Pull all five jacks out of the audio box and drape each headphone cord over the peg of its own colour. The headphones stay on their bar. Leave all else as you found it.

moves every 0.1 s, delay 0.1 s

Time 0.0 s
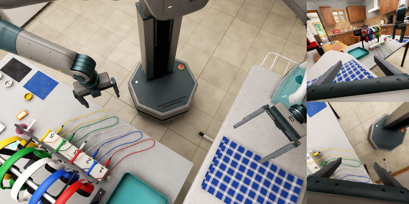C568 R446700332500600500593500536128e378585352 L584672279416528454453504588128e668645391

R500499501 L500499501
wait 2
Re498506500 Le497499499
R500500502e497508500 L501500502e496497500
Re495510501 Le495496500
Re495512502 Le494495500
Re494513503 Le494494499
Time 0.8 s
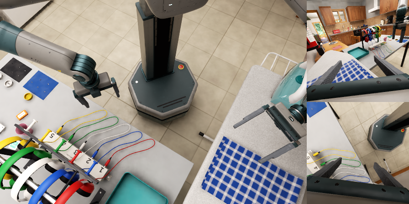C568 R446700332500600500593500536128e377587352 L584672280415528454453503588128e667644391

Re494514504 Le493492499
Re494516506 Le492491499
Re494517508 Le491490499
Re495517509 Le490490499
Re496517510 Le489490499
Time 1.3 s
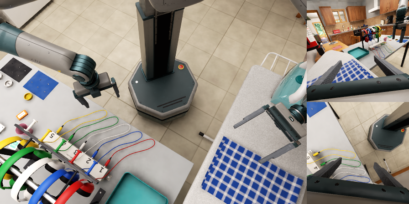C568 R446700332500600500593500536128e375591355 L584672279415528454453504588128e664640391

Re497516511 Le489489499
Re498515512 Le489488499
Re499513512 Le488488498
Re500511512 Le488488498
Re501509511 Le488488498
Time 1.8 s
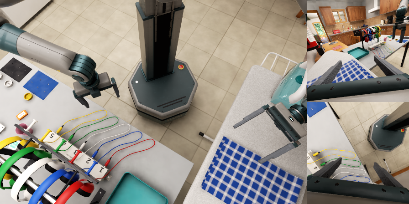C568 R446701332500600501593500536128e374596359 L584672280415528454453504588128e660635392

Re502508511 Le488488498
R501498501e503506510 L500499501e487487497
Re504504510 Le487487497
Re504503509 Le488487497
Re504502507 Le489490497
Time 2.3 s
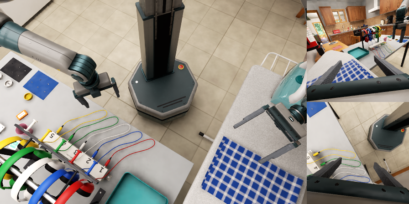C568 R446700332500600501593500536128e375597363 L584673279415528454453503588128e655630391

Re503501506 L501498501e491492498
Le493493498
hold
hold
L500499502
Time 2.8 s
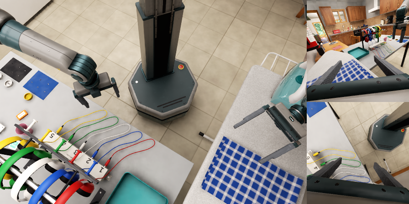C568 R446701332500600500593500536128e376597365 L584672279416528454453504588128e653628391

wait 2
R500498498500495502495
R500499494500490503487
R499501490500484505500
R498502487500480507492
R498502486500478508500
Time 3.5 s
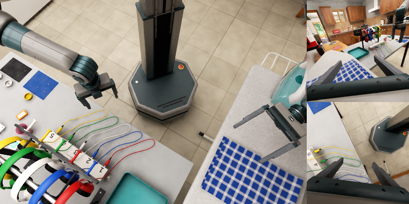C568 R446701330497600500588503547107e378601363 L584672280416528454453504588128e653627391

R499501485501477508492
R499501485501476508500
R499501485501476507492
R499502485500476507500
R499502485500477507492
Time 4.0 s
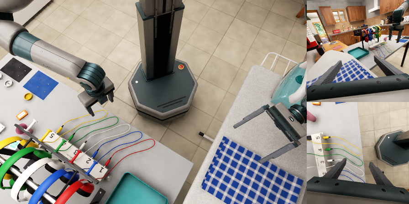C568 R445702323486599498565511575091e382608360 L584672279416528454453504588128e653627391

R498502484500477508500
R499501484500477508492
R499501484500477508500
R499501484500477508492
R499502484500477508500
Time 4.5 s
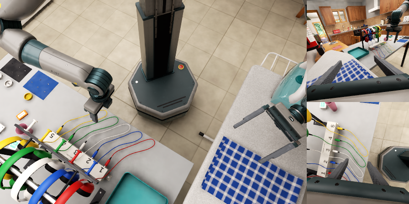C568 R444703317477597493539516591067e387613356 L584672279416528454453504588128e653627391

R499502484500476508492
R499501484501476508500
R499501484501476508493
R500501483500477507500
R500502483500477507493
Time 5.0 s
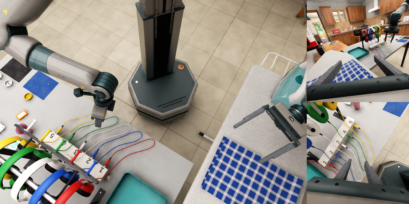C568 R444704310470594485505517598052e390615353 L584672279416528454453504588128e653627391

R500503483500477507500
R499504483500476508496
R499505483500476508500
R499506483501476508496
R499507483501477507500
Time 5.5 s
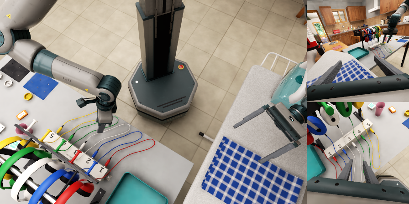C568 R443706302467591475471515594037e392616350 L584672279416528454453504588128e653627391

R499509482500477507500
R498511483500477507500
R498511482500476507496
R498512482500476508500
R498512483500476508500
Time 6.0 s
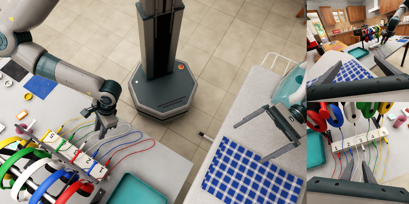C568 R443711295468588465441510580033e393617349 L584672279416528454453504588128e653627391

R498513483500477507500
R498513483500477507497
R498511485500480506500
R499509488500483505500
R500505493
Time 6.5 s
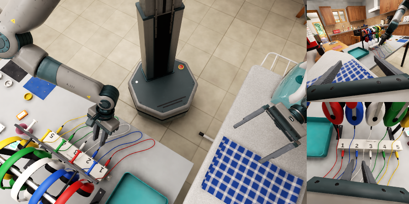C568 R442716287471585456418502558030e394617348 L584672279416528454453504588128e653627391

hold
R500499499500498501500
hold
hold
hold
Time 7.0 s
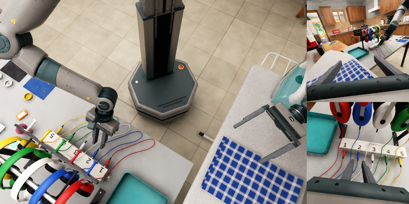C568 R441717286472585454414500552030e394617348 L584672279416528454453504588128e653627391

R497506496
R494514490500500499500
R491520485501500499500
R489522483
R489521483
R490519485
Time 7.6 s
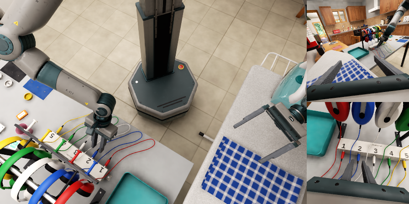C568 R438725280473585455415500552030e396619347 L584672279416528454453504588128e653627391

R494512490
R497506495500500500500
hold
R500499500500500500470
R500499501
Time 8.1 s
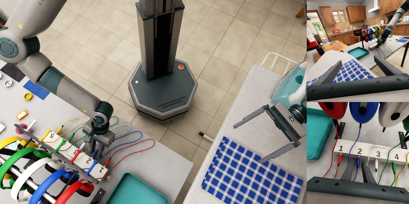C568 R436729277473585456415500552029e398621346 L584672279416528454453504588128e653627391

hold
hold
R502498503
R507498512
R514498523
R522498536
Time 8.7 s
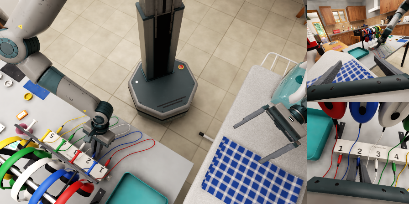C568 R437729278473585455415500552011e397621347 L584672279416528454453503588128e653627391

R528496544
R530488548501497499500
R528480543500493499500
R525472537500491500500
R521468531500490500500
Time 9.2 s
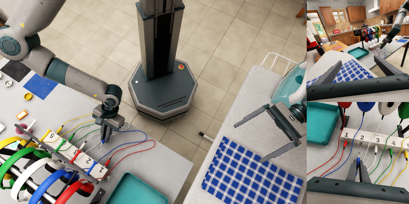C568 R448723296476585454412501547011e396622351 L584672280416528454453504588128e653627391

R514474521
R508485512500496500500
hold
R501497502
hold
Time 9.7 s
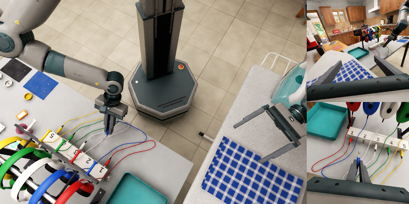C568 R451717301479585453409500541011e393619351 L584672279416528454453504588128e653627391

hold
R503483498500495503500
R506466494499490505500
R509448490498485508500
R511437488498482509500
R513430487498481510500
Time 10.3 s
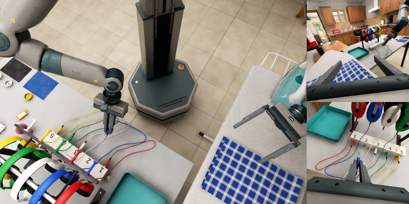C568 R453707298480584449405496531011e391613348 L584672279416528454453504588128e653627391

R513427486497480510500
R513426485497479511500
R511427483497479511500
R507432476496479511500
R502440467496479510500
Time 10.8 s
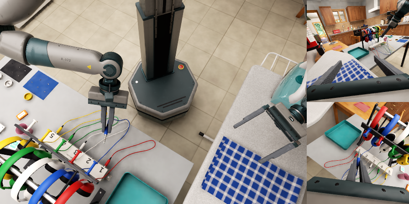C568 R458678292484579441402482503011e388601344 L584672279416528454453504588128e653627391

R493453454495479509500
R485467443494480507500
R477482437493482505500
R473492434493484503500
R472498433493485502500
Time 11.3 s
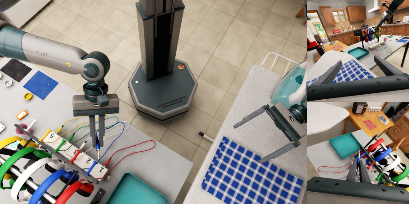C568 R454663271492573432407470478011e383587346 L584672279416528454453504588128e653627391

R477501434493485501500
R496503441495486501500
R519504450496487501500
R540504463498489501500
R553505476499491501500e529527470
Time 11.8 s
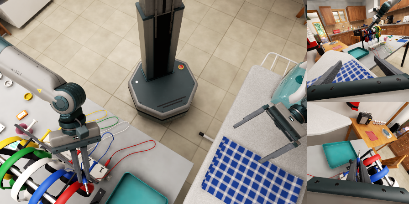C568 R451664246505569427413467463011e385589342 L584672279416528454453504588128e653627391

R559504497501493502500e529526472
R560502515503496503500
R559502531504497505500
R556504537505499505500
R547517535506499507500
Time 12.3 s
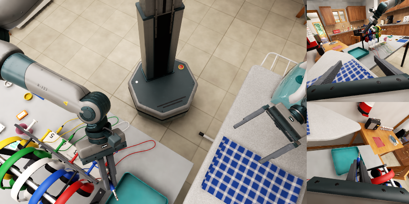C568 R476666250507571430418464455011e396599333 L584672280416528454453504588128e653627391

R535533530508500509500
R518550523509500510500
R501559517510500511500
R483562515510500512500
R469558516509499512500
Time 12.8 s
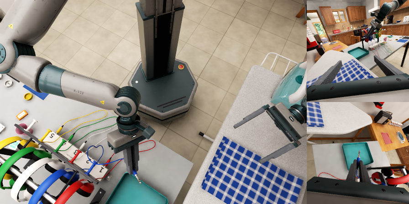C568 R484682258498579438423460450011e407610328 L584672279416528454453503588128e653627391

R458552517508499512500
R452547518507499512500
R453539516506499511500
R460531514505499510500
R474519509
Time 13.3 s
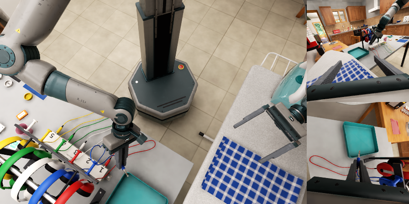C568 R465704264485584447432453444011e405612331 L584672280416528454453504588128e653627391

R487509506
hold
R499500502
hold
hold
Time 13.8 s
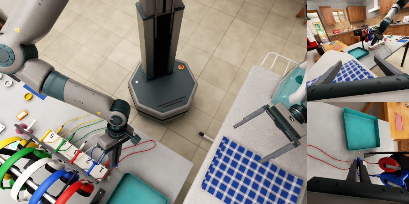C568 R462707265482584448433451444011e404612332 L584672279416528454453504588128e653627391

hold
hold
R501498502
R501497502
hold
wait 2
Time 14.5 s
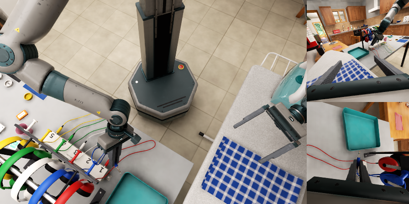C568 R462706266482584449433451444011e404612332 L584672279416528454453504588128e653627391

hold
R501499501500500500519
hold
hold
hold
R504497506499503499500
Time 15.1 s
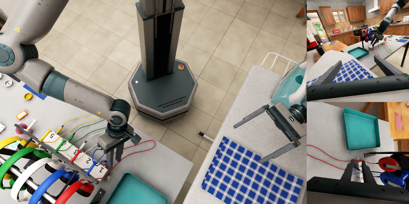C568 R462706266482584449433452444030e404612332 L584672279416528454453504588128e653627391

R510496514499507495500
R518494524499511491500
R524492532499515488500
R522493533498518487500
R515496527497520487500
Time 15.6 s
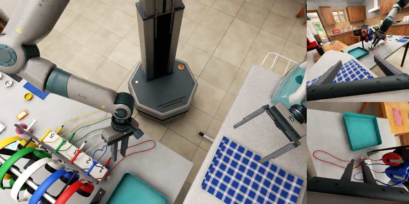C568 R469704274485585450420459456030e404615334 L584672280416528454453504588128e653627391

R505500520496522487500
R498502514496522488500
R494504511496522489500
R493504510495522489500
R492504509495523490500
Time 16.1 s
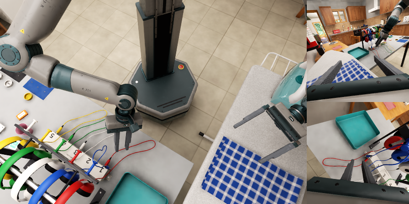C568 R469706280484585450405473484030e403619338 L584672279416528454453504588128e653627391

R492504509495523490500
R492505510496523490500
R492504509495522489500
R492504509495522489500
R492504510495522489500
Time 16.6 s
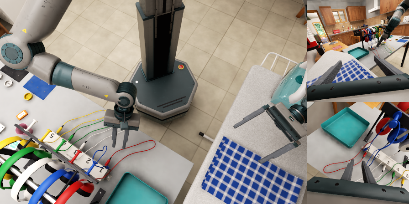C568 R465708284481585450402488517030e402622342 L584672279416528454453504588128e653627391

R490508505496523490500
R486514496496523492500
R483519486497522494500
R481522478498518497500
R484519479499513498500
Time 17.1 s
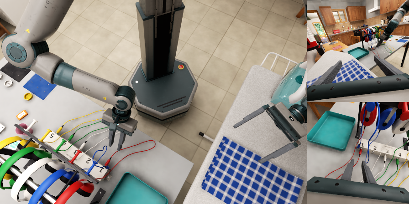C568 R460714281475585453411500546030e404626345 L584672280416528454453504588128e653627391

R490512487
R495504494
R499500499499501500500
hold
hold
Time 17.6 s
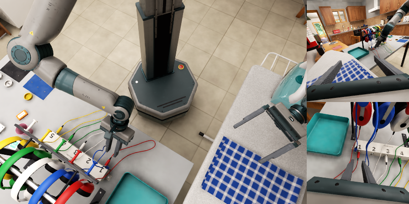C568 R457717277473585454414501552030e405628345 L584672280416528454453504588128e653627391

R497506495
R493514489501500500500
R490520484
R489522482
R489521482501500499500
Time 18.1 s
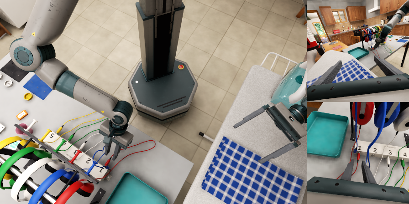C568 R454724272473585455415500552030e407629344 L584672279416528454453504588128e653627391

R489519484
R493513490
hold
hold
R500499501500500500470
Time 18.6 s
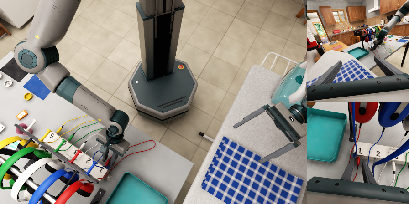C568 R452728268473586456415500552030e409631343 L584672279416528454453504588128e653627391

R500499501
hold
hold
R501499502
R507499511
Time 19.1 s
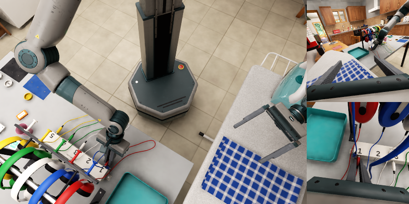C568 R452728268473586456415500552011e409631343 L584672279416528454453504588128e653627391

R514499522
R522498535
R527496545
R529488549501503499500
R525479545500506500500
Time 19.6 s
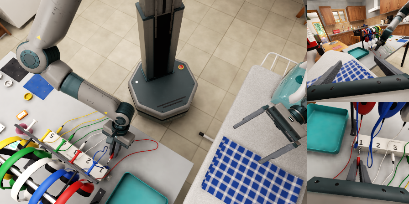C568 R459727280473586456415500552011e409633346 L584672280416528454453504588128e653627391

R522472539500509500500
R517468533500510501500
R511475522500508501500
hold
hold
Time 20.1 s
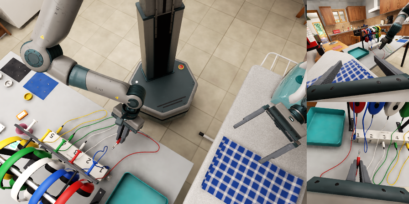C568 R465717292468586459421500561011e410635348 L584672279416528454453504588128e653627391

hold
hold
hold
R497483502498505499500
R494465502495510499500
R490446502492515498500
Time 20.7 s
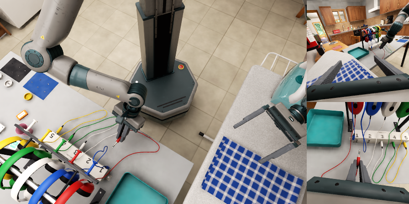C568 R464711292467585459425503566011e409634347 L584672279416528454453504588128e653627391

R489435502491518498500
R487429502490520498500
R487428502490521498500
R488439501491518499500
R490451501493515499500e501491490
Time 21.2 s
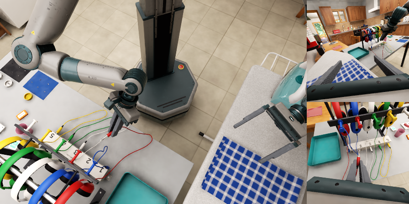C568 R460685293459581458445515582011e406629345 L584672280416528454453504588128e653627391

R493461500494511500500e499477477
R494466500495510500500e497458463
R491466497495511500500e495444456
R482462491494514500500e493436458
R474459483493517500500e492434464
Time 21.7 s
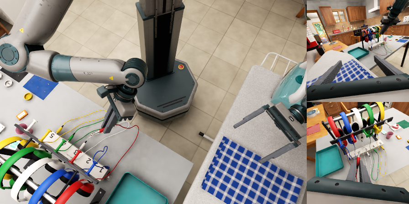C568 R457672291453578458457522587011e405614333 L584672279416528454453504588128e653627391

R465463471492519501500e491443475
R458472460493519502500e492459486
R454484452493518503500e494475494
R453494447494516504500
R452499447494514504500
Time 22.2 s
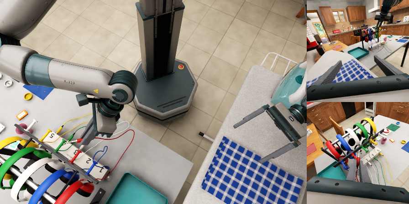C568 R441662275441572464479529593011e401597327 L584672280416528454453504588128e653627391

R450501451495513504500
R448503473496512503500
R446504497497511502500
R449505521498510501500
R455504537498509500500
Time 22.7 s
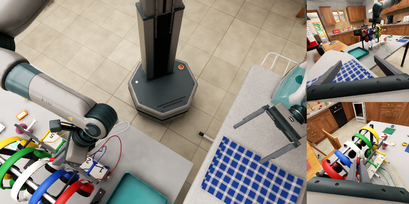C568 R420664266433568472495533594011e397594330 L584672279416528454453504588128e653627391

R472504551498507498500
R488503561498504496500
R501502567498503494500
R507504567498502493500
R510517558498502491500
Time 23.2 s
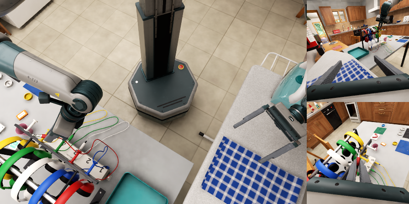C568 R414666288435571473502537593011e386588341 L584672280416528454453504588128e653627391

R511534545497501489500
R512551526496501487500
R515560509495500486500
R521561492494500486500
R528558480493500486500
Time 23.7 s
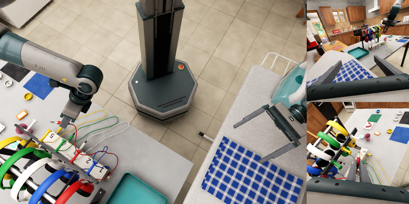C568 R418685298447579470510541591011e384591345 L584672279416528454453504588128e653627391

R534552470492500487500
R537546466492500488500
R535538467492500489500
R530530472493500491500
R520519482
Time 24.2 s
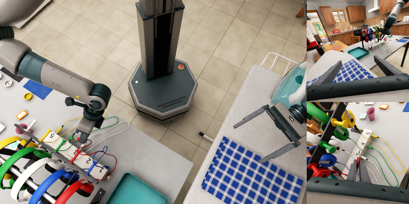C568 R432704285460583462518548586011e392604342 L584672279416528454453504588128e653627391

R511509491
hold
hold
hold
hold
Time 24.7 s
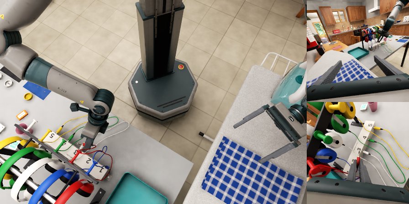C568 R434706283462584460519549585011e393607341 L584672280416528454453504588128e653627391

hold
hold
hold
hold
hold
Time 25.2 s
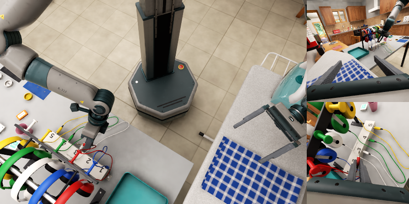C568 R434706283462584460519549585011e393607341 L584672279416528454453504588128e653627391

hold
hold
hold
hold
R500498501500500499519
hold
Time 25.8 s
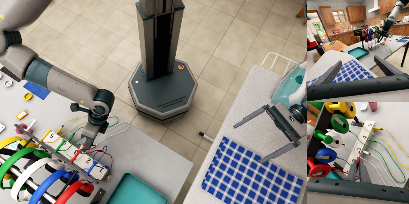C568 R434706283462584460519549585011e393607341 L584672279416528454453504588128e653627391

hold
hold
R502498505501498501500
R507496514503494503500
R511494525507490505500
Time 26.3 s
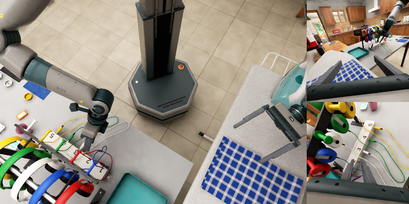C568 R435706284463584461517548586030e393606341 L584672279416528454453504588128e653627391

R515493535510486507500
R513493538511483508500e501497497
R505496535511480508500
R495499529510479509500
R486502524509478509500
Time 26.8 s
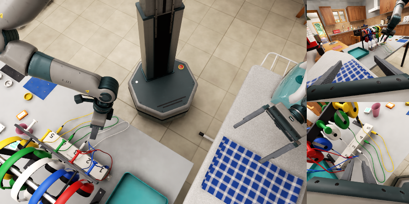C568 R437704298463585463488535593030e392604341 L584672279416528454453504588128e653627391

R482503521508478509500
R479504519508478509500
R478504518507478509500
R479504518507477509500
R479504519507477509500
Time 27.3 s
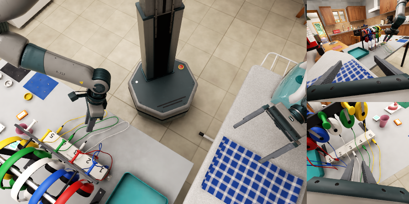C568 R430706304464585461459523588030e387599345 L584672279416528454453504588128e653627391

R479504519508477509500
R478504518508478509500
R478505518508478509500
R477507514507478508500
R475512505506477507500
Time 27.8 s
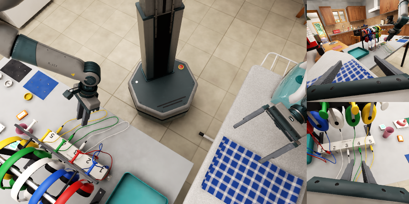C568 R421709311466585459431507572030e382594349 L584672279416528454453504588128e653627391

R474517493504478506500
R477521483503481504500
R482520480501485502500
R489513485
hold
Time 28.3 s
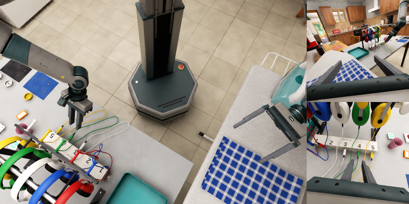C568 R412716305472585455415500553030e381592351 L584672279416528454453504588128e653627391

hold
R500499501
hold
hold
hold
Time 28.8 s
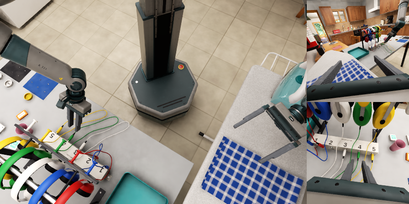C568 R412717305473585454415500552030e381592351 L584672280416528454453504588128e653627391

hold
hold
hold
hold
R497506495
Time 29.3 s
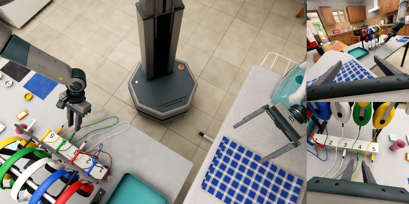C568 R412717305473585454415500552030e381592351 L584672279416528454453504588128e653627391

R493514489501500500500
R490520484
R489522482501500499500
R489522483
R490519484
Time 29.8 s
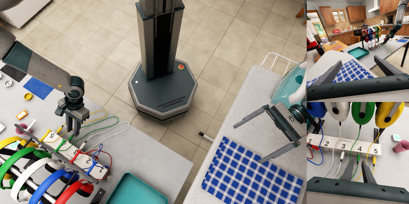C568 R408725299473585455415500552030e383596349 L584672279416528454453504588128e653627391

R494513490
R497506495500500500500
hold
R500499500500500500470
hold
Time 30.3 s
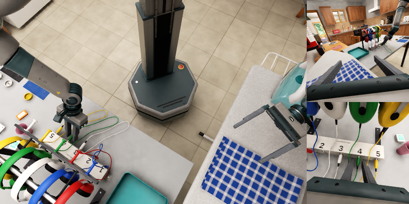C568 R406728296473586456415500552012e385599348 L584672279416528454453504588128e653627391

hold
hold
R502499503
R507499512
R514499523
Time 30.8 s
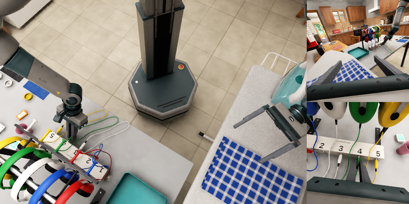C568 R406728296473585455415500552011e385599348 L584672279416528454453504588128e653627391

R522498535
R528496545501499499500
R531488548501497499500e498500503
R528479544500494500500
R525472537500491500500
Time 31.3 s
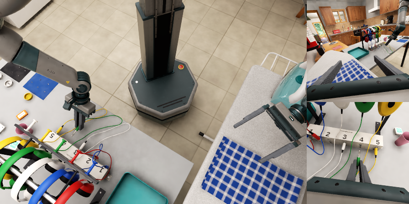C568 R416725311475585455413501550011e384599350 L584672280416528454453504588128e653627391

R521468531500490500500
R514475520500492500500
R508485512
hold
hold
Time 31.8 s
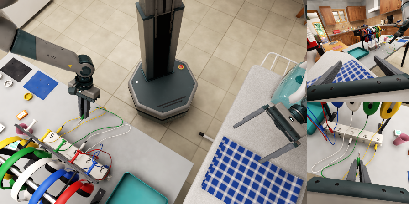C568 R421717319479586453409500541011e381595352 L584672279416528454453504588128e653627391

hold
hold
hold
hold
hold
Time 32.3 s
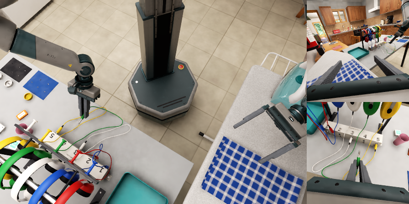C568 R421717319479586453409500541011e381594352 L584672279416528454453504588128e653627391

hold
hold
R503483498499496503500
R506466494499491505500
R510447490498485508500
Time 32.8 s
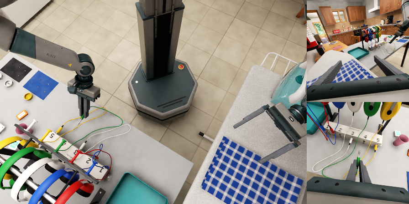C568 R422713319479585452407498538011e380592353 L584672279416528454453504588128e653627391

R512435488498482509500
R513429487497480510500
R513427486497480510500
R513426485497479511500
R512427482497479511500
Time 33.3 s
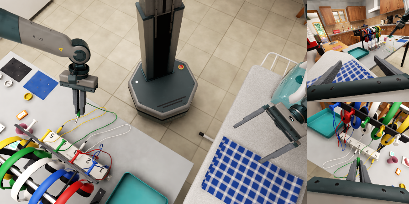C568 R427683312482580443402485509011e375577357 L584672280416528454453504588128e653627391

R508431475496478511500
R502439466495478510500
R493453454494478508500
R484467444494480506500
R477482437493482505500
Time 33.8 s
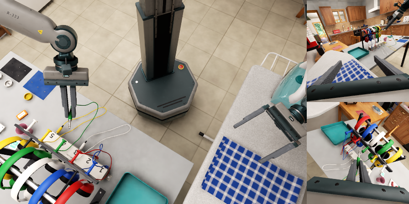C568 R427664298490575435405473484011e371560364 L584672280416528454453504588128e653627391

R474492434493484503500e498493507
R473498433493485503500
R477501434494486502500
R497503441495486502500
R519504451496488501500
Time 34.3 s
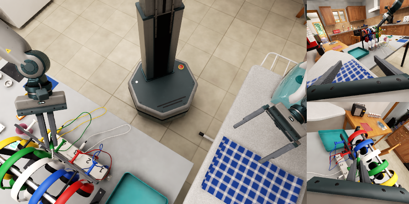C568 R418663271502569428411468467011e371560364 L584672279416528454453504588128e653627391

R541504463498489501500
R553505476500491501500
R558504496501493502500
R559503516503496503500
R559502531504498504500
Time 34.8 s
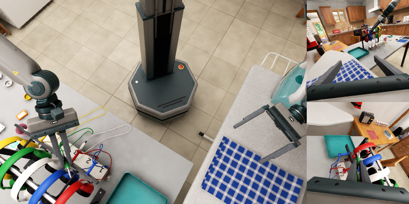C568 R437665263509569428417465457011e375571355 L584672279416528454453504588128e653627391

R557504537505498506500
R548517536506499507500
R535533531508499509500
R517550523509500510500
R501560517510500511500
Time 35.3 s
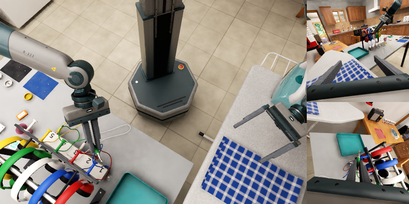C568 R454674275502576435421461452011e382585346 L584672280416528454453504588128e653627391

R483562515510500511500
R470558515509500512500e509519493
R458552518508499513500
R452546518507499513500
R454539517506499512500
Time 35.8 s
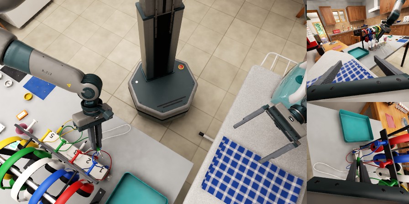C568 R442698281489583445429455446011e385593344 L584672279416528454453504588128e653627391

R461531514505499509500
R475519509503500506500
R487509506
hold
hold
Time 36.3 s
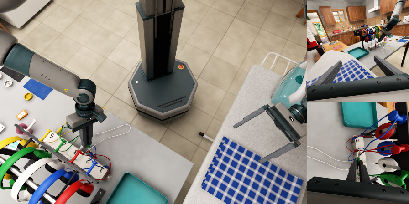C568 R432706284482584448433451444011e385594345 L584672279416528454453504588128e653627391

hold
hold
hold
hold
hold
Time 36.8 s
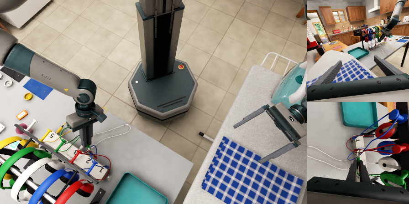C568 R432706284482584448433451444011e385594345 L584672279416528454453504588128e653627391

hold
hold
hold
hold
hold
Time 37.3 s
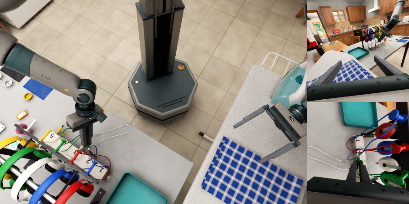C568 R432706284482584448433451444011e385594345 L584672279416528454453504588128e653627391

hold
hold
hold
hold
hold
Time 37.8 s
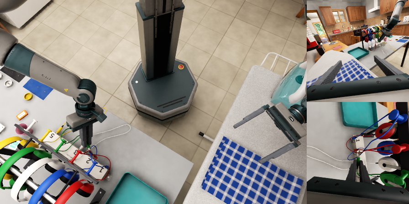C568 R432706284482584448433451444011e385594345 L584672279416528454453504588128e653627391

hold
hold
hold
hold
hold
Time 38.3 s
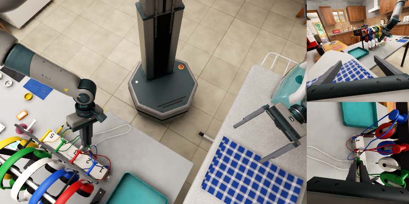C568 R432706284482584448433451444011e385594345 L584672279416528454453504588128e653627391

hold
hold
hold
hold
hold
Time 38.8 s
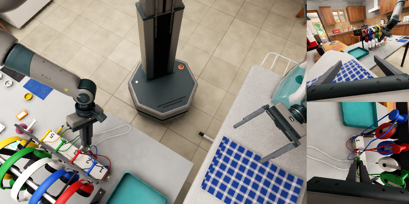C568 R432706284482584448433451444011e385594345 L584672279416528454453504588128e653627391

R500499501500500500519
hold
hold
hold
R503498504500501499500
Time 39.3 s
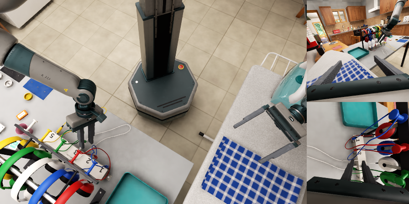C568 R432706284482584448433451444030e385594345 L584672279416528454453504588128e653627391

R509496512500505496500
R516494521499509492500
R521493530499514489500
R520493535498518487500
R507495535497520487500
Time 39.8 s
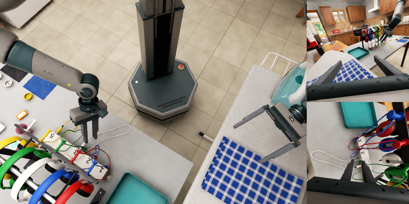C568 R437705292484585450421459454030e384595346 L584672279416528454453504588128e653627391

R492498532496521487500
R478502530496522488500
R469503528496522489500
R466504527496522489500
R464504527495522489500
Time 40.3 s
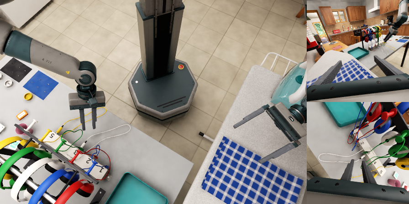C568 R430705304484585450406472483030e380590352 L584672280416528454453504588128e653627391

R464504527495523489500
R463504528495523490500
R464504528496523490500
R464504527496522490500
R464505527496522489500
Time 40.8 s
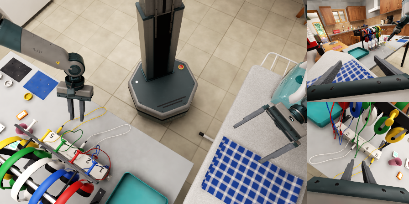C568 R415708314481585450402487515030e376584357 L584672279416528454453504588128e653627391

R463506524496523490500
R463512514496523491500
R464517501496523493500
R469521488497519496500
R476520482499515498500
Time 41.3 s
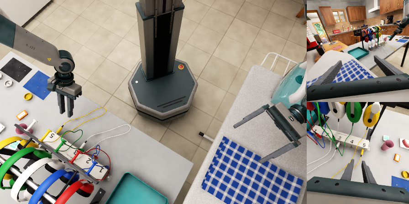C568 R400713318476585452411500545030e375583359 L584672280416528454453504588128e653627391

R486514485500509499500
hold
hold
hold
hold
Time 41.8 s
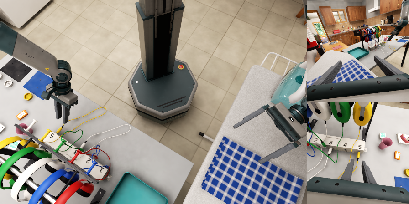C568 R396717314473585455414500552030e376585358 L584672279416528454453504588128e653627391

hold
hold
hold
hold
hold
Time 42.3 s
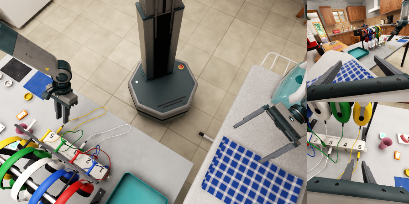C568 R396717314473585455414500552030e376585358 L584672279416528454453504588128e653627391

hold
R500500500
R496506495
R493514489
R490520485501500500500
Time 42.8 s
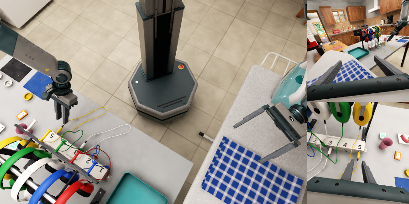C568 R395720312473585455414500552030e376587358 L584672280416528454453504588128e653627391

R489522483
R489521483
R490519485
R493513490
R496506495500500500500
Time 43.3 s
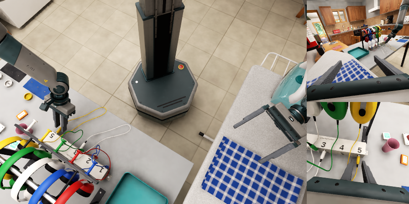C568 R391728306473585455414500552030e378593356 L584672279416528454453504588128e653627391

hold
R500499500500500500470
hold
hold
hold
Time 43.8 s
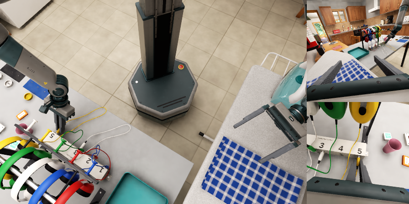C568 R391728305473585456414500552011e379594356 L584672280416528454453504588128e653627391

R501499503
R507499512
R514499524
R522498536
R528496545501499499500
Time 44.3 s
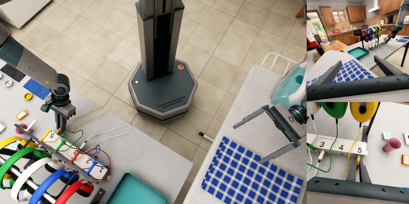C568 R394728311473585455415500552011e378595357 L584672279416528454453503588128e653627391

R531488549501497499500
R528479543500494499500
R525472538500492500500
R521468531500490500500
R514475521
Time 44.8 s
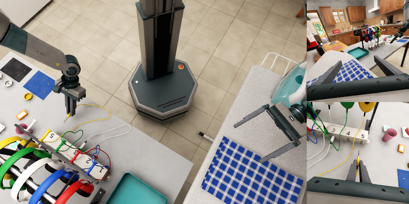C568 R405719327477585453410500544011e376590360 L584672279416528454453504588128e653627391

R508484511500495500500
hold
hold
hold
hold
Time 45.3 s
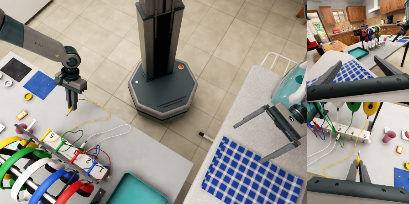C568 R406717329479586453409500541011e375587360 L584672279416528454453504588128e653627391

hold
hold
hold
hold
hold
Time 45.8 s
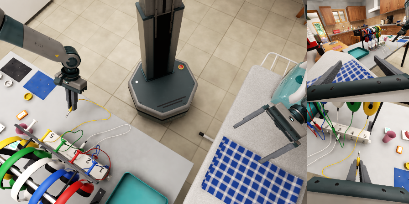C568 R406717328479586453409500541011e375587360 L584672279416528454453504588128e653627391

R503484498499496502500
R506467495499491505500
R510447491498486507500
R512436488498482509500
R513429487497480510500
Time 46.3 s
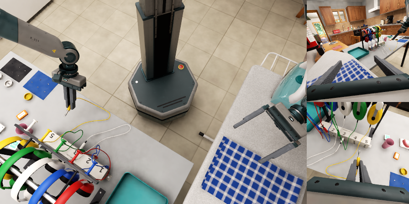C568 R409701325480583448404493526011e374578360 L584672279416528454453504588128e653627391

R514427486497479510500
R513426485497479511500e495444510
R513427482497479511500e497442511
R508432475496478510500e500442514
R502439466495478510500
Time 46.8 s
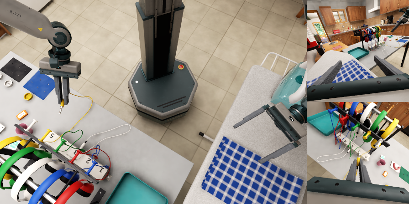C568 R413675319484579441402480501011e372555363 L584672279416528454453504588128e653627391

R493453454494478508500
R485467443494480507500
R478482437493482505500
R474492434493484503500
R473498433493485503500
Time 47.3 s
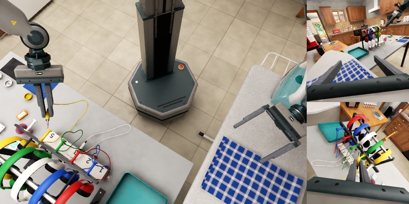C568 R407663296494572431407470476011e373541366 L584672279416528454453504588128e653627391

R477501435494486502500
R496502442495487502500
R519504451497488501500
R540504463498489501500
R552504476500491501500
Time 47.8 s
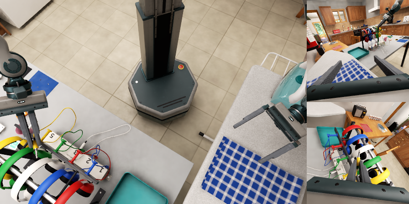C568 R408664273506568427414467462011e373550363 L584672279416528454453504588128e653627391

R558503497501493502500
R559502516503496504500
R559502532504497505500
R557505538505498505500
R547517536506499507500
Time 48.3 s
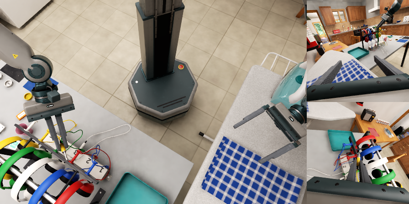C568 R433666279507572431419464454011e374559358 L584672280416528454453504588128e653627391

R535533531508499508500
R518550523509500510500
R501560518510500511500
R484562515510500511500
R470558516509500512500
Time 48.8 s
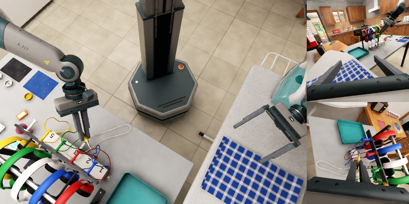C568 R437685286497579439424459450011e376582356 L584672279416528454453504588128e653627391

R459553517508499513500
R452547518507499513500
R454539517506499512500
R460531515505500510500
R474519510
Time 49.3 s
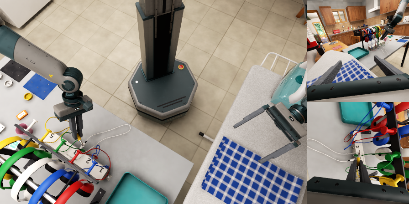C568 R420704292485583447432452445011e377589358 L584672280416528454453504588128e653627391

R487509506502500503500
hold
hold
hold
hold
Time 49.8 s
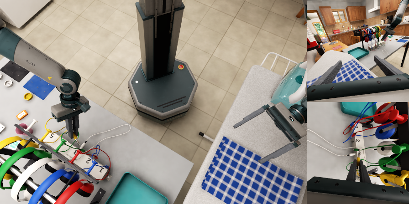C568 R417706293482584449433451444011e377589358 L584672279416528454453504588128e653627391

R500499501
R500499501500500500519
hold
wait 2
R502498503499501500500
R507496510499504497500
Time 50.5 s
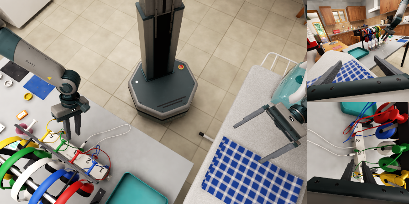C568 R417706293482584449433452444030e377589358 L584672279416528454453504588128e653627391

R515495519499509493500
R522493528499513489500
R526492532498517487500
R523494527498519487500
R518498519497521487500e502508500
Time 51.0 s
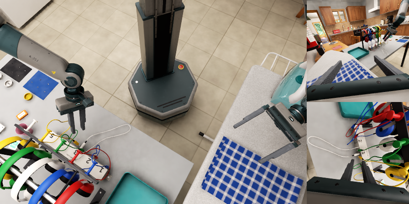C568 R423704302485585450420459456030e376589359 L584672279416528454453504588128e653627391

R512501510496522488500
R509503505496522489500
R508504501495522489500
R507504501495522489500
R507504501495523489500
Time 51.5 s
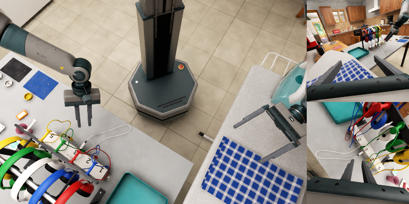C568 R428706305483585450404474488030e377594359 L584672279416528454453504588128e653627391

R506504501495523490500
R507504501496523490500
R507504501496522490500
R506504501495522489500
R505506500495523489500
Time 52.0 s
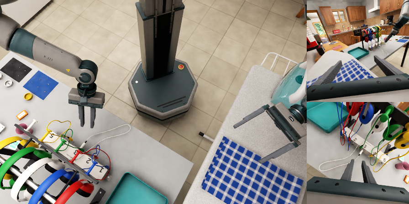C568 R431708305480585451402487517030e379601361 L584672279416528454453504588128e653627391

R500511493495523491500
R495516485496523493500
R489520477498520495500
R486521475499516497500
R489515481499510499500
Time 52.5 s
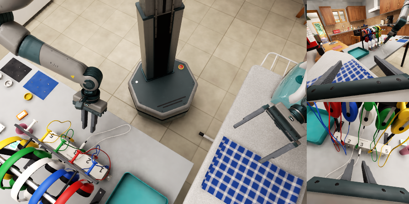C568 R429714300475585453411500546030e383610361 L584672280416528454453504588128e653627391

hold
R498502497
hold
hold
hold
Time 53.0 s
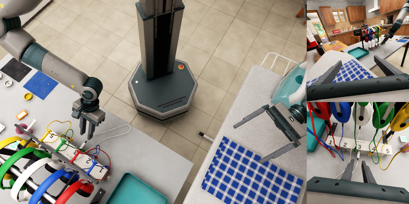C568 R427717296472585454415500552030e384612361 L584672280416528454453504588128e653627391

hold
hold
hold
hold
hold
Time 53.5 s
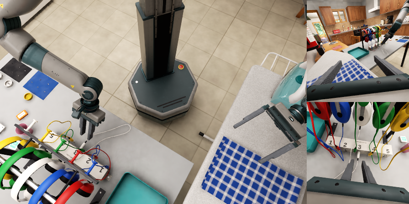C568 R427717296472585454415500552030e384612361 L584672279416528454453504588128e653627391

R500500500
R497506495
R493513489501500499500
R490519485
R489522483
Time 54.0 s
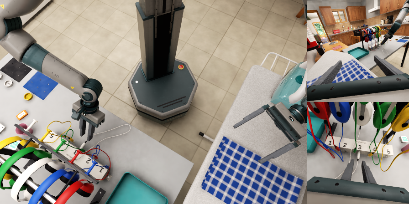C568 R425720293473585455415500552030e385614361 L584672280416528454453504588128e653627391

R489522484
R490519485501500500500
R493513490
hold
hold
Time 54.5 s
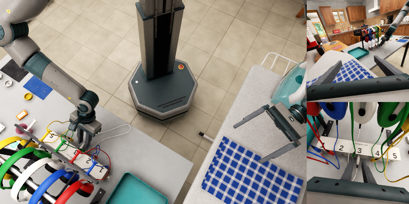C568 R421728287473586456415500552030e388618360 L584672279416528454453504588128e653627391

R500499500499500500470
hold
hold
R500498501500500500500
R501498503
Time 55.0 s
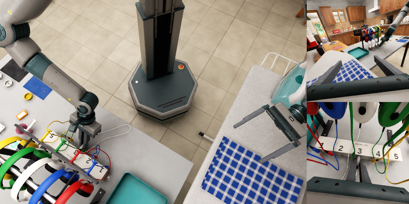C568 R421728287473585456415500552011e388618360 L584672280416528454453504588128e653627391

R507498512
R514499523
R521498536
R527496545
R529488549501503500500
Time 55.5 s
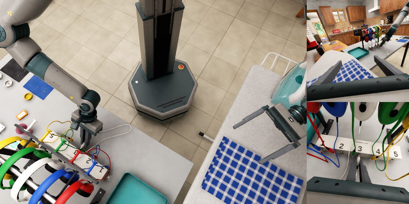C568 R425728293473585455414500552011e387619362 L584672279416528454453503588128e653627391

R526480544500506500500
R522472539500509500500
R517468533500510500500
R511474522500508500500
hold
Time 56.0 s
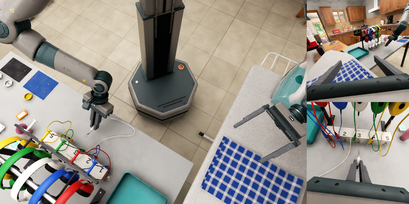C568 R434719309470586458420501560011e386619365 L584672279416528454453504588128e653627391

hold
hold
hold
hold
R494485504498504499500
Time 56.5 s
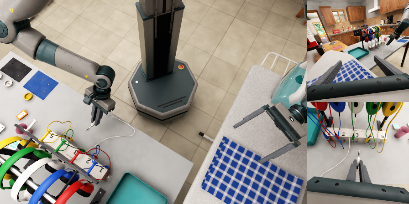C568 R435717311468586459421500562011e386619365 L584672279416528454453504588128e653627391

R488470507496509499500
R480453509494513499500
R476443511492516498500
R472436512491518498500
R471434513490519498500
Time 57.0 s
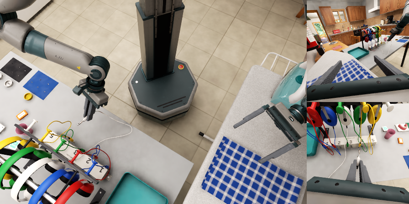C568 R427700314464583458433508574011e379606365 L584672280416528454453504588128e653627391

R471433513490519499500
R471433512490519499500
R468435509491520499500
R465437504491520499500
R459445491491521500500
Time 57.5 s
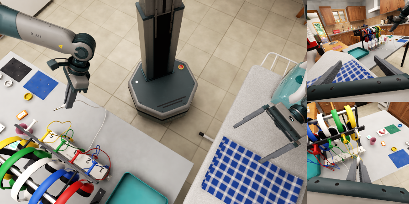C568 R415674318455579458455521587011e374577359 L584672280416528454453504588128e653627391

R454455479491521501500
R452470466492519502500
R452483456493517503500
R453493450494515504500
R453498449495514505500
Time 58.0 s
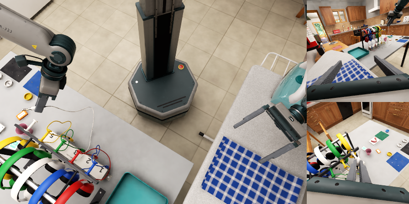C568 R396662304442573464478529593011e376558354 L584672279416528454453504588128e653627391

R451501454495513504500
R449503466495513504500
R449504488496512503500
R451504511498511502500
R457503532499509500500
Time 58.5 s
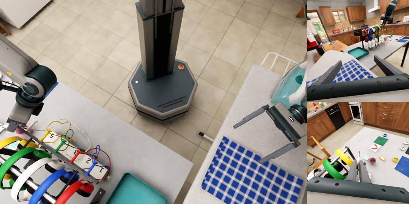C568 R376664292433568471494534594011e375560355 L584672279416528454453504588128e653627391

R465503546499507499500
R480502556499505497500
R494502562498503495500
R504502566498502494500
R508506565498502493500
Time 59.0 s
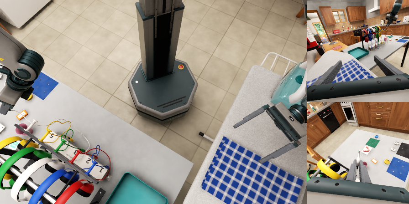C568 R368666313434571473501536593011e378544354 L584672280416528454453504588128e653627391

R510521553497502491500
R511538537497501488500
R512553519496501487500
R515560503495500486500
R521560489494500486500
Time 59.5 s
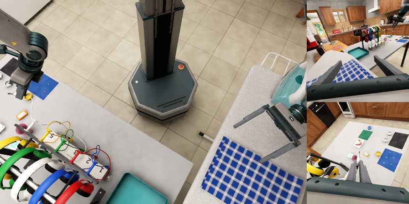C568 R372684326447579470510541591011e376551356 L584672279416528454453504588128e653627391

R528555478493500487500
R534549470492500488500
R537543466492501489500
R534536468493501490500
R528529473494500491500
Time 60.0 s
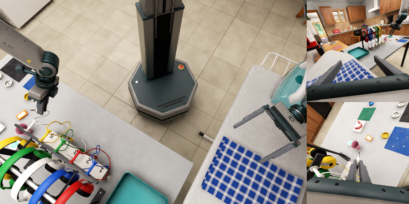C568 R384702315458583463517547587011e373572359 L584672279416528454453504588128e653627391

R519518483
R510508492497500497500
hold
R502499500
R501499501
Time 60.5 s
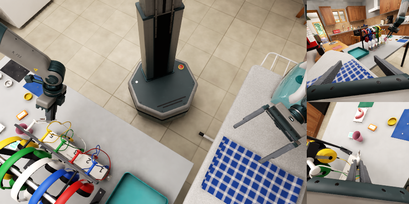C568 R389706310463584460519549585011e374578360 L584672280416528454453504588128e653627391

hold
R500499501500500500519
hold
hold
hold
R503497506501498501500
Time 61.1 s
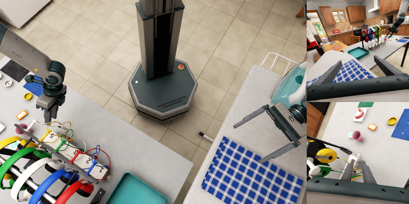C568 R389707310463584460519549585030e374578360 L584672279416528454453504588128e653627391

R507496515504494502500
R512494525507490504500
R515492533509486506500
R520489534511484508513
R523485528511483510500
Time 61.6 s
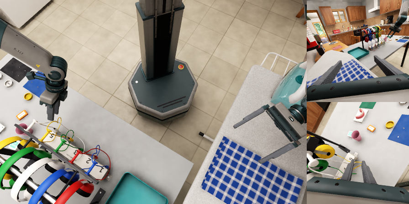C568 R392705318463585462507543590031e374576360 L584672279416528454453504588128e653627391

R527481518511483511519
R530478508510483512500
R532475502510483512519
R532474499510483513500
R532473499510483513519
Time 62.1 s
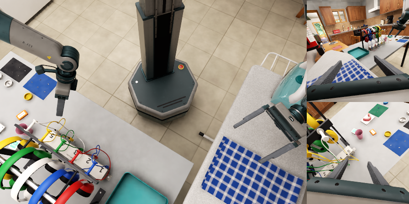C568 R404697323458584466479528594081e374580359 L584672279416528454453504588128e653627391

R532473498510483513500
R532473498509483513518
R532474498509484513500
R530476498508485512510
R526479497507487510500
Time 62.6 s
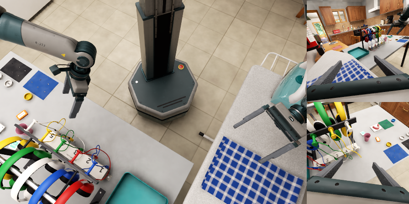C568 R418686322451580466452508587128e377591358 L584672279416528454453504588128e653627391

R518484498505491507500
R511490500503495504500
hold
R502498501500499501500
hold
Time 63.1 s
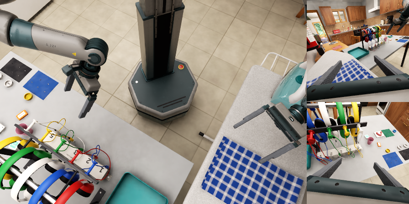C568 R422682321449579466445500583128e379596357 L584672279416528454453504588128e653627391

hold
hold
hold
hold
hold
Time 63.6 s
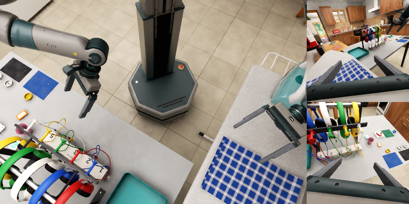C568 R422682321449579466444500583128e379597357 L584672279416528454453504588128e653627391

hold
hold
hold
hold
hold
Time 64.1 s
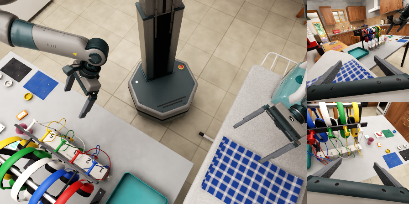C568 R422682321449579466444500583128e379597357 L584672279416528454453504588128e653627391

hold
hold
hold
hold
hold
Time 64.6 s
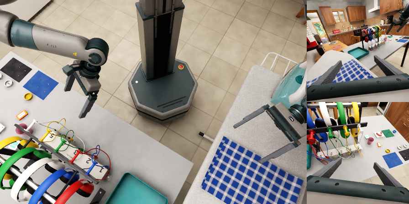C568 R422682321449579466445500583128e379597357 L584672279416528454453504588128e653627391

hold
hold
hold
hold
hold
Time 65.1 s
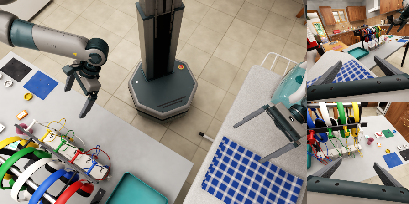C568 R422682321449579466445500583128e379597357 L584672279416528454453504588128e653627391

hold
hold
hold
hold
hold
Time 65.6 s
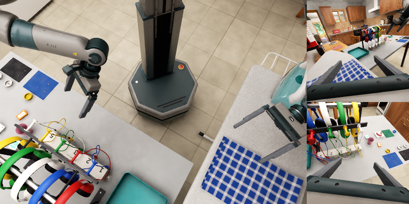C568 R422682321449579466445500583128e379597357 L584672279416528454453504588128e653627391

hold
hold
hold
hold
hold
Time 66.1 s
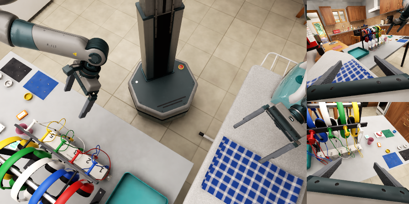C568 R422682321449579466445500583128e379597357 L584672279416528454453504588128e653627391

hold
hold
hold
hold
hold
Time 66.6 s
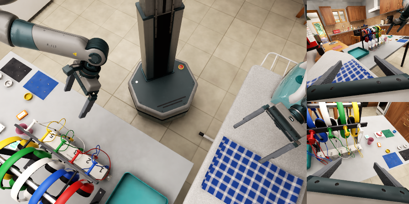C568 R422682321449579466445500583128e379597357 L584672279416528454453504588128e653627391

hold
hold
hold
hold
hold
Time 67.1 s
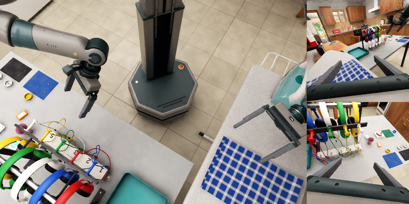C568 R422682321449579466445500583128e379597357 L584672279416528454453504588128e653627391

done
